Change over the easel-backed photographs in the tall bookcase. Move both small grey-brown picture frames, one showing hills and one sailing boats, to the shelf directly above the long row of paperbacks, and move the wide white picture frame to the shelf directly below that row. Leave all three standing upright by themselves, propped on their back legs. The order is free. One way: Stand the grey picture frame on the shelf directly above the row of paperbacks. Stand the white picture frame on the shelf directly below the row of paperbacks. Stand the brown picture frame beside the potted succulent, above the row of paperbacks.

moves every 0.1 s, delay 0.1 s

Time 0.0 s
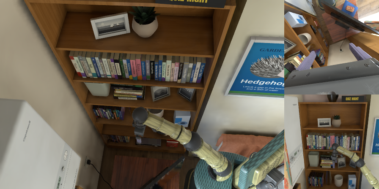C562 R479852377499600500474500403110e544831355

hold
R506505505503497498500
R514513514508492494500
R524521522513487490500
R530528530516483487500
R533530533518481486500
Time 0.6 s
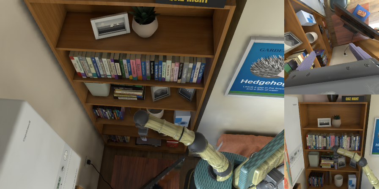C562 R486859384509599514489515402110e549828352

R534531535520480485500
R534530535520479485500
R532529535520479485500
R531529535520480486500
R531530534520480486500
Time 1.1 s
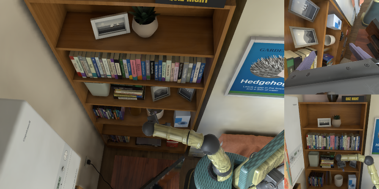C562 R505876403523582553533545417110e564820347

R530529534519480485500
R530529534519481485500
R528528533519481486500
R526526532519480486500
R521522532519481487500
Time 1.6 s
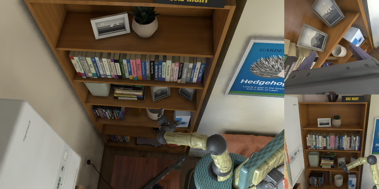C562 R521892421516551584571553454110e571818345

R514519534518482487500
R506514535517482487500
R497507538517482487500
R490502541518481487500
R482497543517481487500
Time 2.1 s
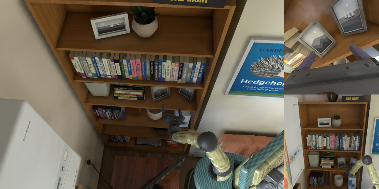C562 R526899440494520598592539498110e562821351

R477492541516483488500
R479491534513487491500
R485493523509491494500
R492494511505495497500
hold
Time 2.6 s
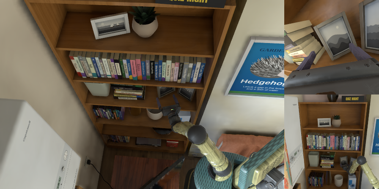C562 R517897457472501596594520527110e551829363

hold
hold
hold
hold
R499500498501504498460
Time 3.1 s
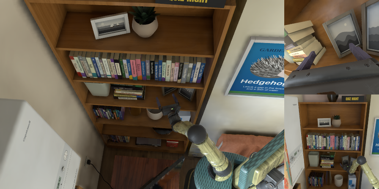C562 R517896458472501596594519528110e551829364

R499500497501508495460
R498500494501511492460
R498500493500513490476
R498500492500515490500
R498499492501515490500
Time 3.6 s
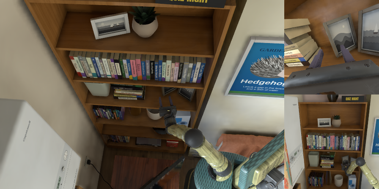C562 R516896455489503599599507511056e547830359

R499500491501515489500
R499500492500516490500
R498499494500516490500
R497499498500516491500
R495500508500516493500
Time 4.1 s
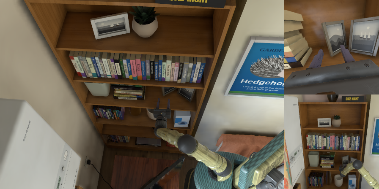C562 R515896451518502598598488482056e538836353

R493500516500515494500
R493501519500512496500
R494501518500509499500
R497500511
R499499504500501500500
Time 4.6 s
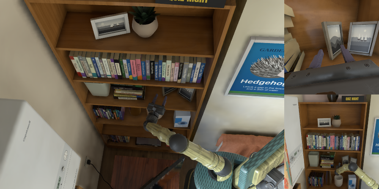C562 R512896459540500592590481461056e528846358

hold
hold
R504500511500500500504
R508500523
R510500529
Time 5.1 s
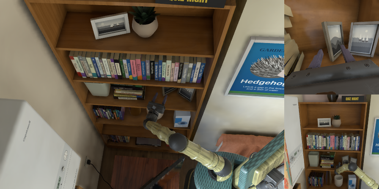C562 R513896462540500592590481461060e527847360

R511500529
R511500525
R510500523
R508500520e503503515
R507500517
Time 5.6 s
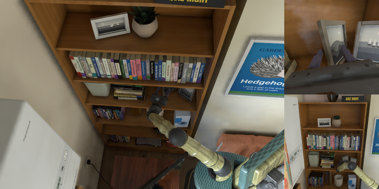C562 R518896476540500592590481460060e528850368

R505499510
R502499503
hold
R500500500500500500484
hold
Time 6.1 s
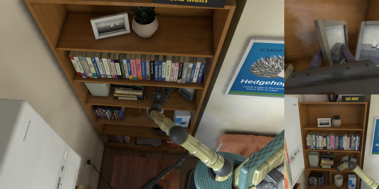C562 R520896480540500592590481461060e529850371

R500500500
R499500500500500500497
R499500500500500500490
hold
R500500500500500500510
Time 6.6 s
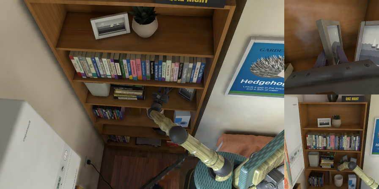C562 R520896480541500591590481460035e528850371

hold
hold
R500500500
R500500500500500500487
R500500498
R500500497500500500486
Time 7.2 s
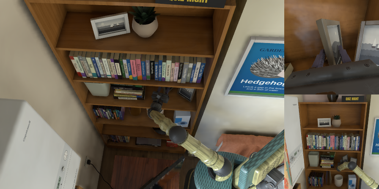C562 R520896480541500591590481460036e528850371

R500499495
R499500494500499500490
R500499493500500500492
R499500493500500500500
hold
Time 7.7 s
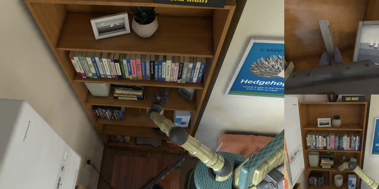C562 R520896477540500592590481460016e529849370

hold
hold
R500499499500500500492
R500499499500500500492
R500499499500500500492
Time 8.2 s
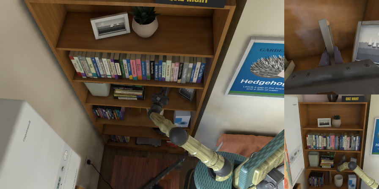C562 R520896476540500592590481461016e529849369

hold
R501497500
R501494500
R501489500
R500485500
R500487500
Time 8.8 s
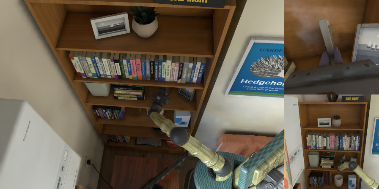C562 R520894476540501592590481461016e530848368

R500493499502500500500
hold
R500499500
hold
hold
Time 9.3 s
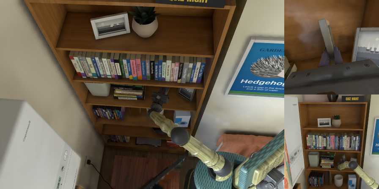C562 R519891476540500592590481461016e531847368

R499495486501499499500
R497492471
R496488457501498500500
R496487451501497500500
R496486448500497500500
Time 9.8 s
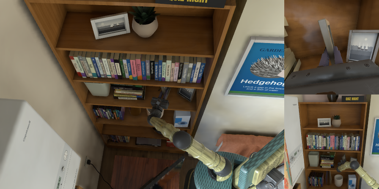C562 R518888463538500593591481463016e533842361

R495485446500498500500
R494485445501497500500
R495486446501497500500e521483477
R495485447501497500500
R495483447501498500500
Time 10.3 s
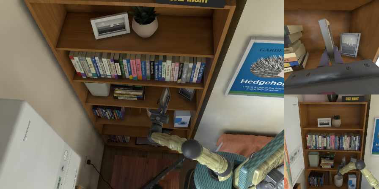C562 R514881434532500595593481468016e543831345

R495477449501498499500
R495469455501498499500
R496458466501498500500
R497450478
R498446490
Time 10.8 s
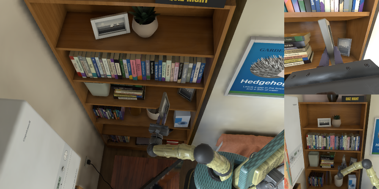C562 R511865411528500596594481472016e556823336

R498444498
R498443502
R499442502
R499443501
R498444500
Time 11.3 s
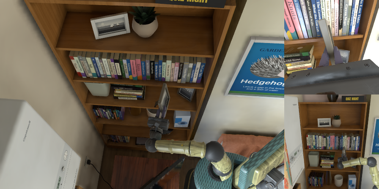C562 R510836410529500596594481472016e567819337

R497445500
R497449499
R497459499
R498472499
R499485499
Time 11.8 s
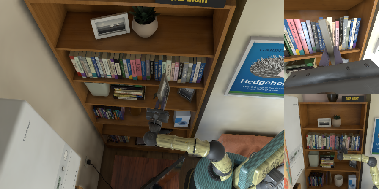C562 R509810410528500596594481472016e568818338

R500494500
hold
hold
hold
R500497499
R500493499e500494500
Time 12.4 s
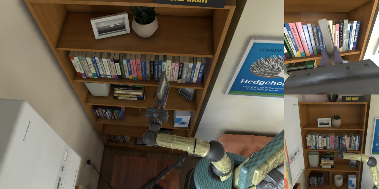C562 R508808410528500596594481472016e568819338

R500489500e500488500
R501485500e501484500
R501482500e500482500
R500478500e500480500
R500475500e499479500
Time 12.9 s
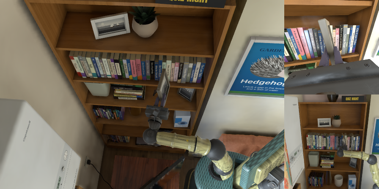C562 R508800410528500596594481472016e568812338

R501473500e499479500
R501474499e500479500
R500477499e500479500
R500479500e500479500
R500479500e500479500
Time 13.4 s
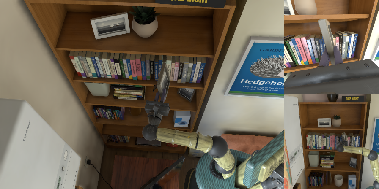C562 R508787410528500596594481472016e567801338

R501477500e500479500
R501478500e500479500
R501480500e500479500
R500478500e500479500
R500479500e500479500
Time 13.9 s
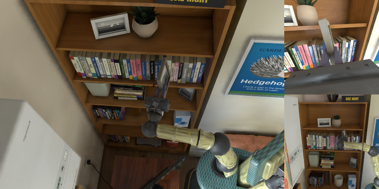C562 R508776410528500596594481472016e568790338

R500477500e500479500
R501478500e500479500
R501477500e500479500
R501479499e500479500
R500479499e500479500
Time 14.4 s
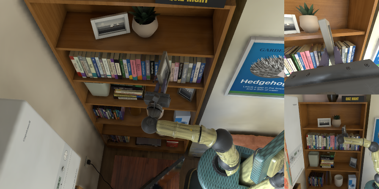C562 R508765410528500596594481472016e568778338

R500478500e500479500
R501477500e500479500
R501479500e500479500
R501479500e500479500
R500479500e500479500
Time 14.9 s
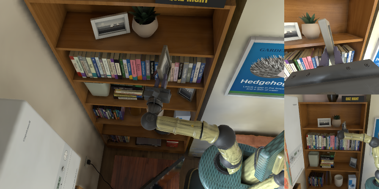C562 R508754410528500596594481472016e568767338

R500478500e500479500
R500477500e500479500
R501478500e500479500
R501478499e500479500
R501478499e500479500
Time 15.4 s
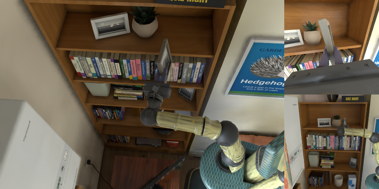C562 R508742410528500596594481472016e568756338

R500478500e500479500
R500481500e500479500
R501484500e501479500
R501488500e501484500
R501492500e500491500
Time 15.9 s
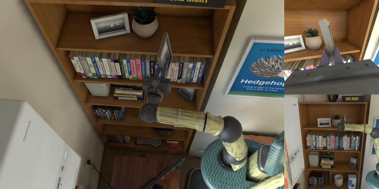C562 R508733410528500596594481472016e568744338

hold
hold
hold
hold
R506498511502503503500
R511498523503506506500
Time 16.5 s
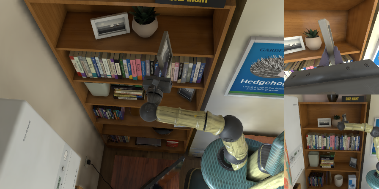C562 R509732410528500596594481472016e568742338

R516499534505509508500
R519500540506510510500
R521501544506511511500
R521501544506511511500
R521500544506512511500
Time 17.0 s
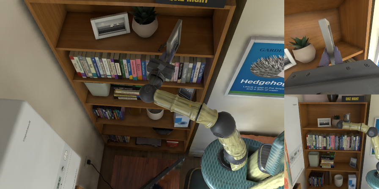C562 R518732430546498589589501454016e562744343

R522501544504512509500
R525502544501511503500
R526503541497511497500
R527503536494510492500
R523503530492508489500
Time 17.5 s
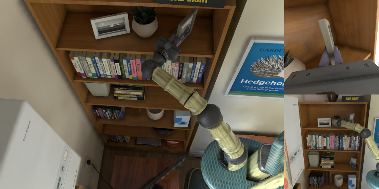C562 R532734453564501577577507436016e552750355

R521503526491507488500
R519503522492506489500
R514508516494505492500
R508512508497503495500
R503509502
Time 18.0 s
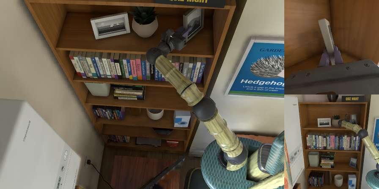C562 R541738465572500569568484429016e549755365

R501502499499500499510
R501501499499500500506
hold
hold
hold
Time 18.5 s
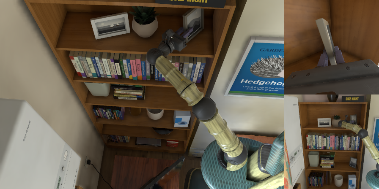C562 R542739465572500569568483429022e549755365

hold
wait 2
R491499490500500500512
R481499480
R470499471500498500500
R464499469501495501540
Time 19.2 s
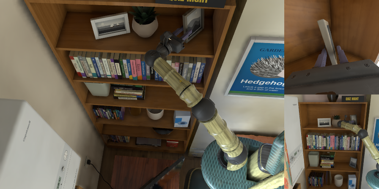C562 R538739461572500569568483429034e547755364

R464497476501490504540
R467495484502486506540
R469494488502484507536
R468494488502483507500
R467494488502483506500
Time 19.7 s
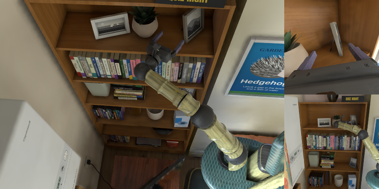C562 R519738450557503582582490443110e546754356

R467494488502483506500
R468495488502483507500
R468495487502483507500
R468494487502483507500
R467493486502483507500
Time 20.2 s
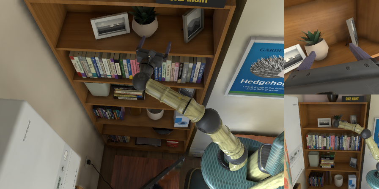C562 R501735444528505596596503472110e551750349

R467494487503483506500
R467495489503483506500
R468498496502482506500
R467500504501482505500
R468505516500482503500
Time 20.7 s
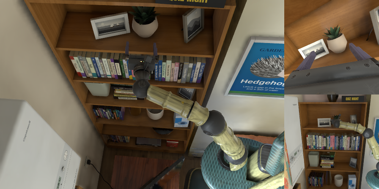C562 R483732438496501600599516504110e554748347

R468509526500482502500
R468513534500482501500
R469515539500481500500
R471515540500482500500
R474514538500483500500
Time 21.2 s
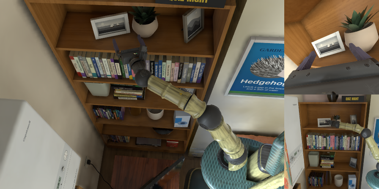C562 R466737452464500593591519536110e551751355

R479511530500487500500
R486507521500491500500
R493503510500495500500
hold
hold
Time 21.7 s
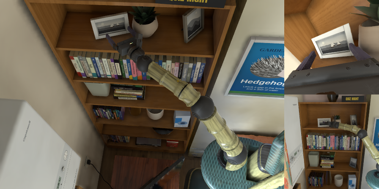C562 R456742466445500584582520554110e548756368

hold
R501499501500497500500
R501498503500495500500
R506498505
R508499506500499500500
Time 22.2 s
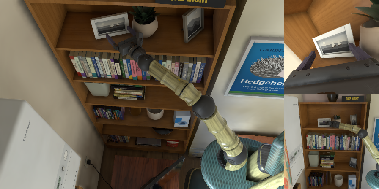C562 R456742466442500581580519557110e549756369

R509500506
R509501507
R511500509
R511500509
R510500507
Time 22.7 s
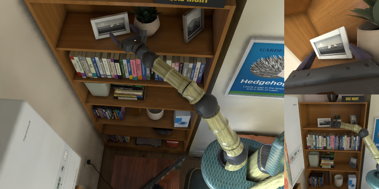C562 R460742469441500581579519558110e552754369

R507499507
R499499510
R492500515
R486501517
R485500517
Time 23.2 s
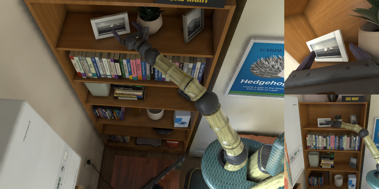C562 R462741474441500581579519558110e552756374

R485499516
R486499515
R488499515
R489500513
R494500508
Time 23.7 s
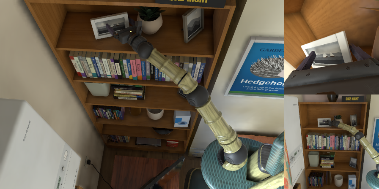C562 R454741483441501581579519558110e545769389

hold
hold
hold
hold
R500500500500500500460
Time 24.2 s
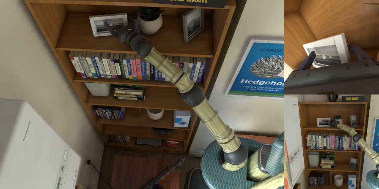C562 R452741485441500580579519558110e542775392

R500500500500500500460
R501500502500501500467
hold
R500501502
hold
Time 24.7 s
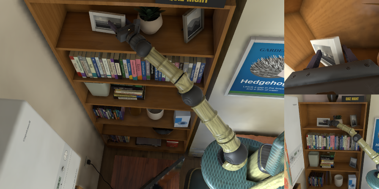C562 R452742485441500581579520558067e541775392

R502499498500500500476
R502499497
R504500497500500499480
R505499494
R508499493500500500487
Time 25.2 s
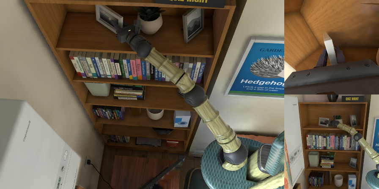C562 R453742484441500580579519558027e543772390

R508499491
R507500494
hold
hold
hold
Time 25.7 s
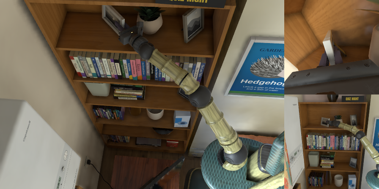C562 R456741481440500580579519559016e548765385

R500500499500500500492
R500500499500500500492
R500500499500500500492
hold
R500497500
R500494500
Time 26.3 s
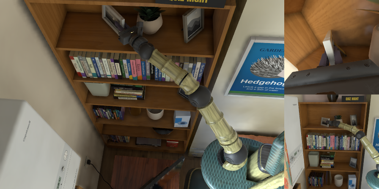C562 R456741481441500580579519558016e548764385

R500489500
R501484500
R502486500
R502491500
hold
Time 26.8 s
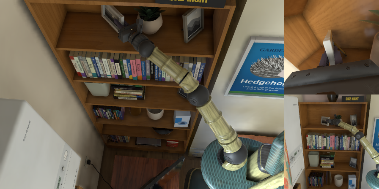C562 R456737481440501580579519558016e547767388

R500498500501501501500
hold
R500498499501500501500
hold
hold
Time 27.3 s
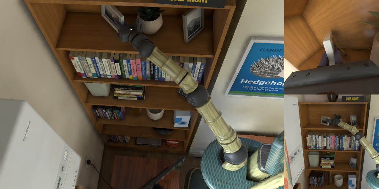C562 R455737481441501581579519558016e546768388

R504496486
R507494471501502501500
R513489455501503501500
R516488448501503500500
R518489448500503500500e525471455
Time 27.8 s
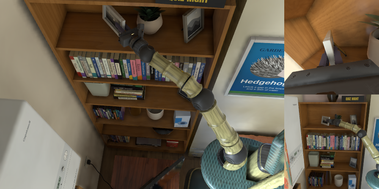C562 R458735470443500582580519556016e551757375

R518491450500504500500
R517490449500504501500
R516490446501503501500
R515489445501503500500
R516490446501504500500
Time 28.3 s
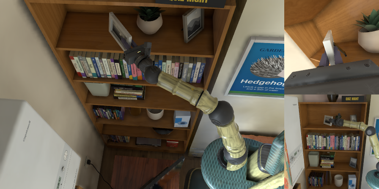C562 R467730442448500586584519551016e564744354

R517497449500504500500
R518505450500504501500
R519520457501504501500
R520534467501504500500
R518545479501504500500
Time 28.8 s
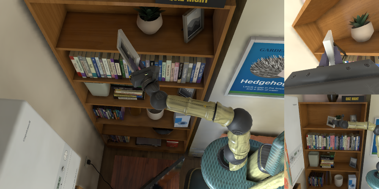C562 R476732416455500589587520544016e578740343

R516551490500503500500
R514554495500503500500
R514554496500504500500
R515554496501504500500
R515553496501503500500
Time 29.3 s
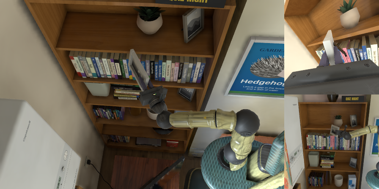C562 R485760409461500592590520538016e582739342

R515553496500503500500
R515554497500503500500
R515553497500503500500
R515553497500504500500
R515552497500504500500
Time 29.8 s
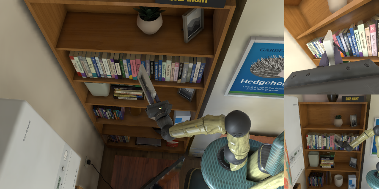C562 R494789407466500594592519533016e574741342

R515553497500503500500
R515553497500503500500
R516553497500504500500
R515553497500504500500
R515554496500503500500e451530503
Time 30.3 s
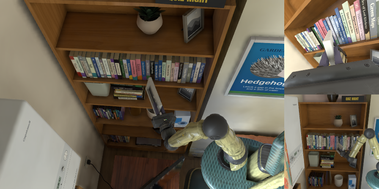C562 R502818405473500596594519527016e553748342

R516554496500503500500e450536503
R516553498500504500500
R516553497500503500500
R516552497501503500500
R517553498501503500500
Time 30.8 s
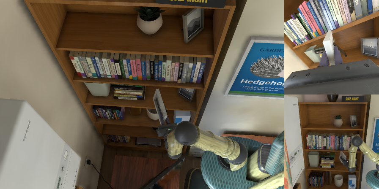C562 R510847403478500598596519521016e526769343

R518552500500503501500
R521552502500503501500
R523551504500503500500e472562507
R524548507
R524543509500501500500
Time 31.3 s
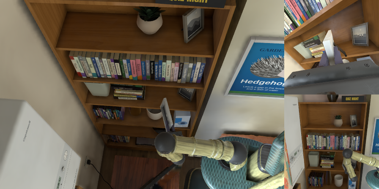C562 R520876403483500599597520516016e507801344

R520533509500501500500
R515523507
R508510504
R503502501
hold
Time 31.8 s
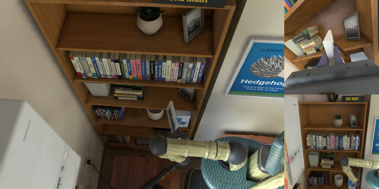C562 R529892407484500599597520515016e502822347

hold
hold
hold
R494498512501499500500
R487498524501498500500
R481497536501498500500e504491525
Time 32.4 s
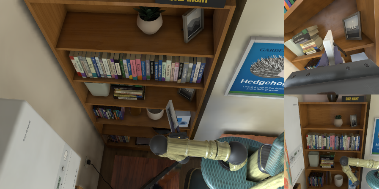C562 R527891410483500599597519516016e502822348

R477497543501497500500
R475497546501496500500
R476497547501496500500
R480499549501495500500
R487501550501493500500
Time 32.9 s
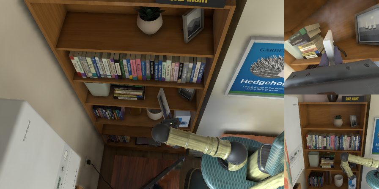C562 R515891434477500597596519522016e505817362

R494504551501492500500e509509537
R500507551501492500500e510513538
R503508549501492500500
R503509544501493500500
R502512531501495500500
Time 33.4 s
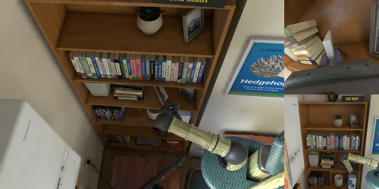C562 R514894461463500593592518536016e510823380

R502515517501497500500
R501510506
R500503501500500500510
R501502499500500500506
hold
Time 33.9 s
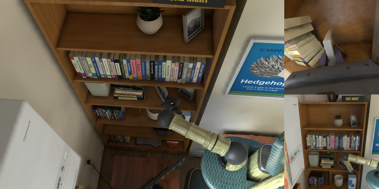C562 R514899468460500592590517540024e513830387

R501500500
hold
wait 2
R506499487499500500512
R513499472
R519498460500501500500
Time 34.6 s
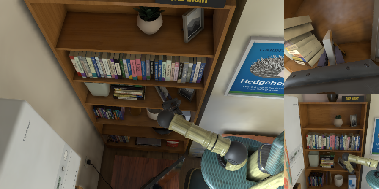C562 R516899466460500592590518540028e512830386

R524498455501503500540
R526496465500509500540e495496488
R527495477500515501540e498490494
R527494486500519501531e500487497
R527494490500520501500
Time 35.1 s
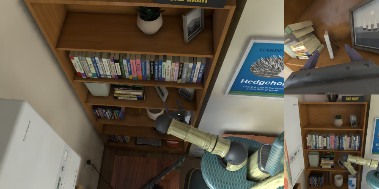C562 R527898447471500596594518528094e509828380

R529495497500520501500
R531497504500520500500
R533498512500520500500
R533500517500518500500
R527500516500514500500
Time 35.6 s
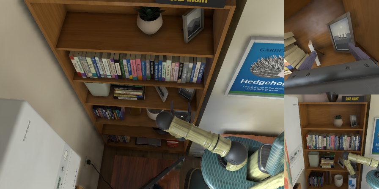C562 R544896446508500600598519492105e511823382

R520500512500510500500
R510500506500506500500e506498510
R503500502
hold
hold
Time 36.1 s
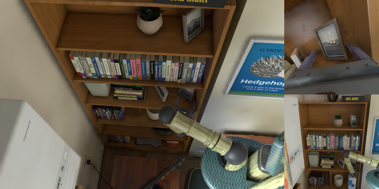C562 R553896451524500597595519476105e514821388

R503500509500500500497
R505500519
R506500524
R506500523
R505499522
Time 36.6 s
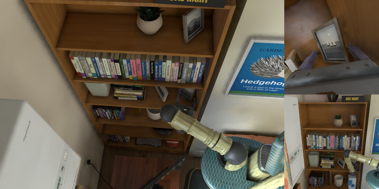C562 R554896458524500597595519476102e516822392

R505499521
R504500518
R503500515
R502499509
hold
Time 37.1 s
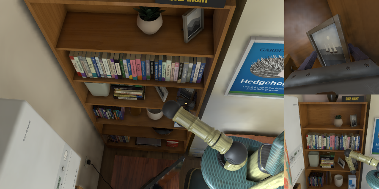C562 R557896468524500597595519476102e520822397

hold
R500500499500500500460
R500500500500500500460
R500500500500500500468
hold
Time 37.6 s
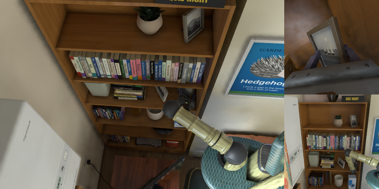C562 R557896469524500597595519476066e520822397

R500500500500500500481
R499500500
R498500500500500500490
R495500500500500500487
R494500501500500500488e501498501
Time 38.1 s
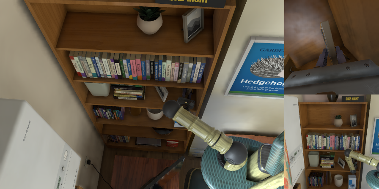C562 R557896469524500597595519476027e520822397

R493499501
R493499501500500500497
hold
hold
hold
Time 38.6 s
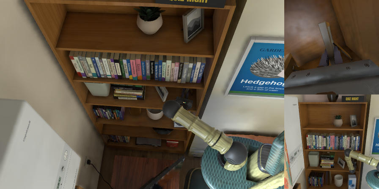C562 R553896469524500597595519476016e520821397

R501499500500500501492
R501499500501500500492
R500498500501500500492
R500494500
R500489500
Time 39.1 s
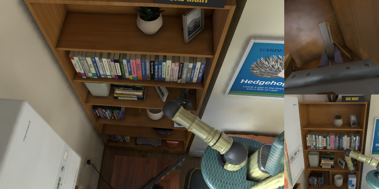C562 R553896469524500597595519476016e520821397

R501486500
R500488500
R500494500
hold
hold
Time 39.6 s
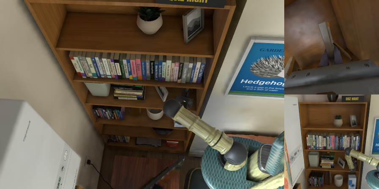C562 R553891469524500597595519476016e520817396

R494494488500498500500
R487489475500496500500
R481484464501495500500
R478481457501494500500e488481470
R476479454501494500500e489478467
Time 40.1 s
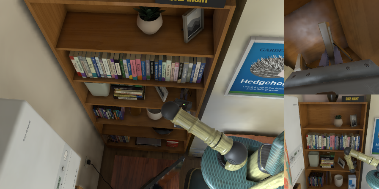C562 R548887461519500598596519481016e517812389

R476479455501494500500e491479466
R476479454501494500500
R476479453501493500500
R476480453501493500500
R475479454500494500500
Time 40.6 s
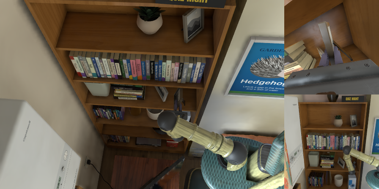C562 R535876436507500600598519493016e512801370

R475476456500493499500e504473464
R475472459501492500500e508470466
R474466465501492500500e516464470
R474460472501491500500e524457476
R476453482501491500500e532453484
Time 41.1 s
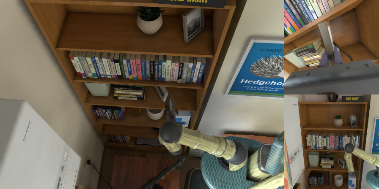C562 R521863414494500600598519506016e515785351

R478449491501491500500e538451490
R479447497501490500500
R479447500501490501500
R480447500501491501500
R480446500501491500500
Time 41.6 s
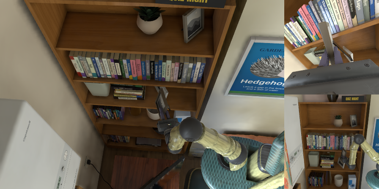C562 R508836409476500597595519523016e536759345

R480446500501490500500
R481446501501490500500
R481447501501491500500
R480446500500491501500
R480447499500491501500
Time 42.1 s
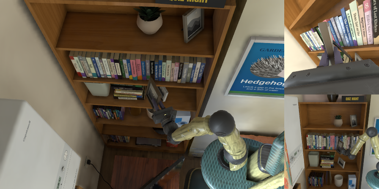C562 R498808409460500592590518539016e564744344

R481447500501491500500
R481446502501491500500
R482446503501491501500
R483448505501493501500
R483448508501494500500
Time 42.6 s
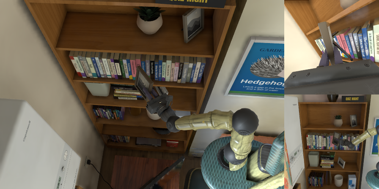C562 R487780410445500584582519554016e583739343

R484449512500495500500
R485448515500496501500
R486450518
R487451520501499500500
R488453521
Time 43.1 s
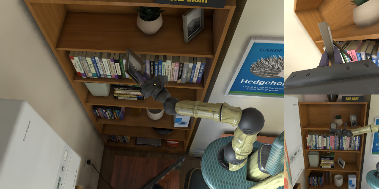C562 R479752417438500579577519560016e587738344

R490455522
R492465518500500501500
R495475512
R498486506
hold
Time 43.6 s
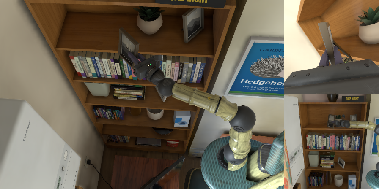C562 R474732427437501578577519561016e580739346

hold
hold
R496500511
R492501522
R487502534
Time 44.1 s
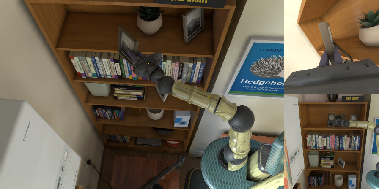C562 R473731429438500578577519561016e578740347

R484503540
R484503544
R485502545
R485502544501500500500
R484503544
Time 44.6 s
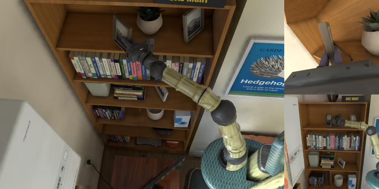C562 R465733450438500578577519561016e564745358

R485504542501500500500
R487505538
R492509525
R497511512501500500500
R499506502
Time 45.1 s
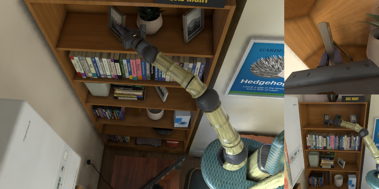C562 R458737471438500578577518561016e554756377

R500502499500500500510
R501500500500500500506
hold
hold
hold
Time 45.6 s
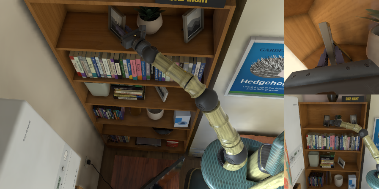C562 R458739472438500578577517562022e553757377

hold
hold
hold
R507500490500500500512
R515500480
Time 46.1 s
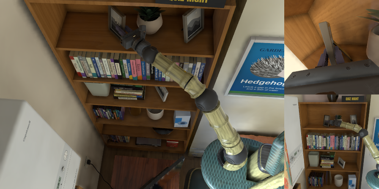C562 R458739472438500578577517562022e553757377

R522497471e516478462
R525498467500501500540e518479459
R521498465499506500540e518483461
R514496462499512501540e514488469
R506494460500516501537
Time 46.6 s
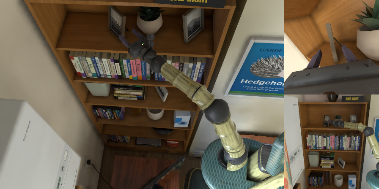C562 R468738457440500580579518559074e560747357

R501493461500517500500
R500493464499517500500
R500494466499516501500
R500495472500513501500
R500496478500510500500
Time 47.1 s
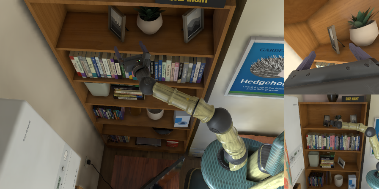C562 R469735437465500594592519534110e559746347

R501498488500506500500
hold
R501500501
hold
hold
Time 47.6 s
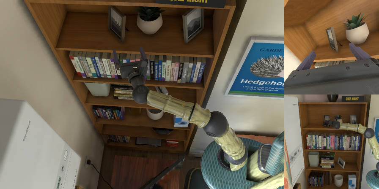C562 R470734431475500597595519525110e556747345

hold
hold
hold
hold
hold
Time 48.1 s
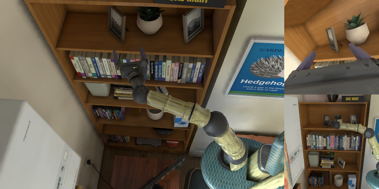C562 R469734431475500597595519525110e556747345

hold
hold
hold
hold
hold
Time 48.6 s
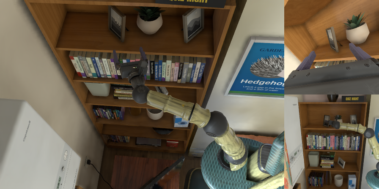C562 R469734431474500597595519525110e556747345

done
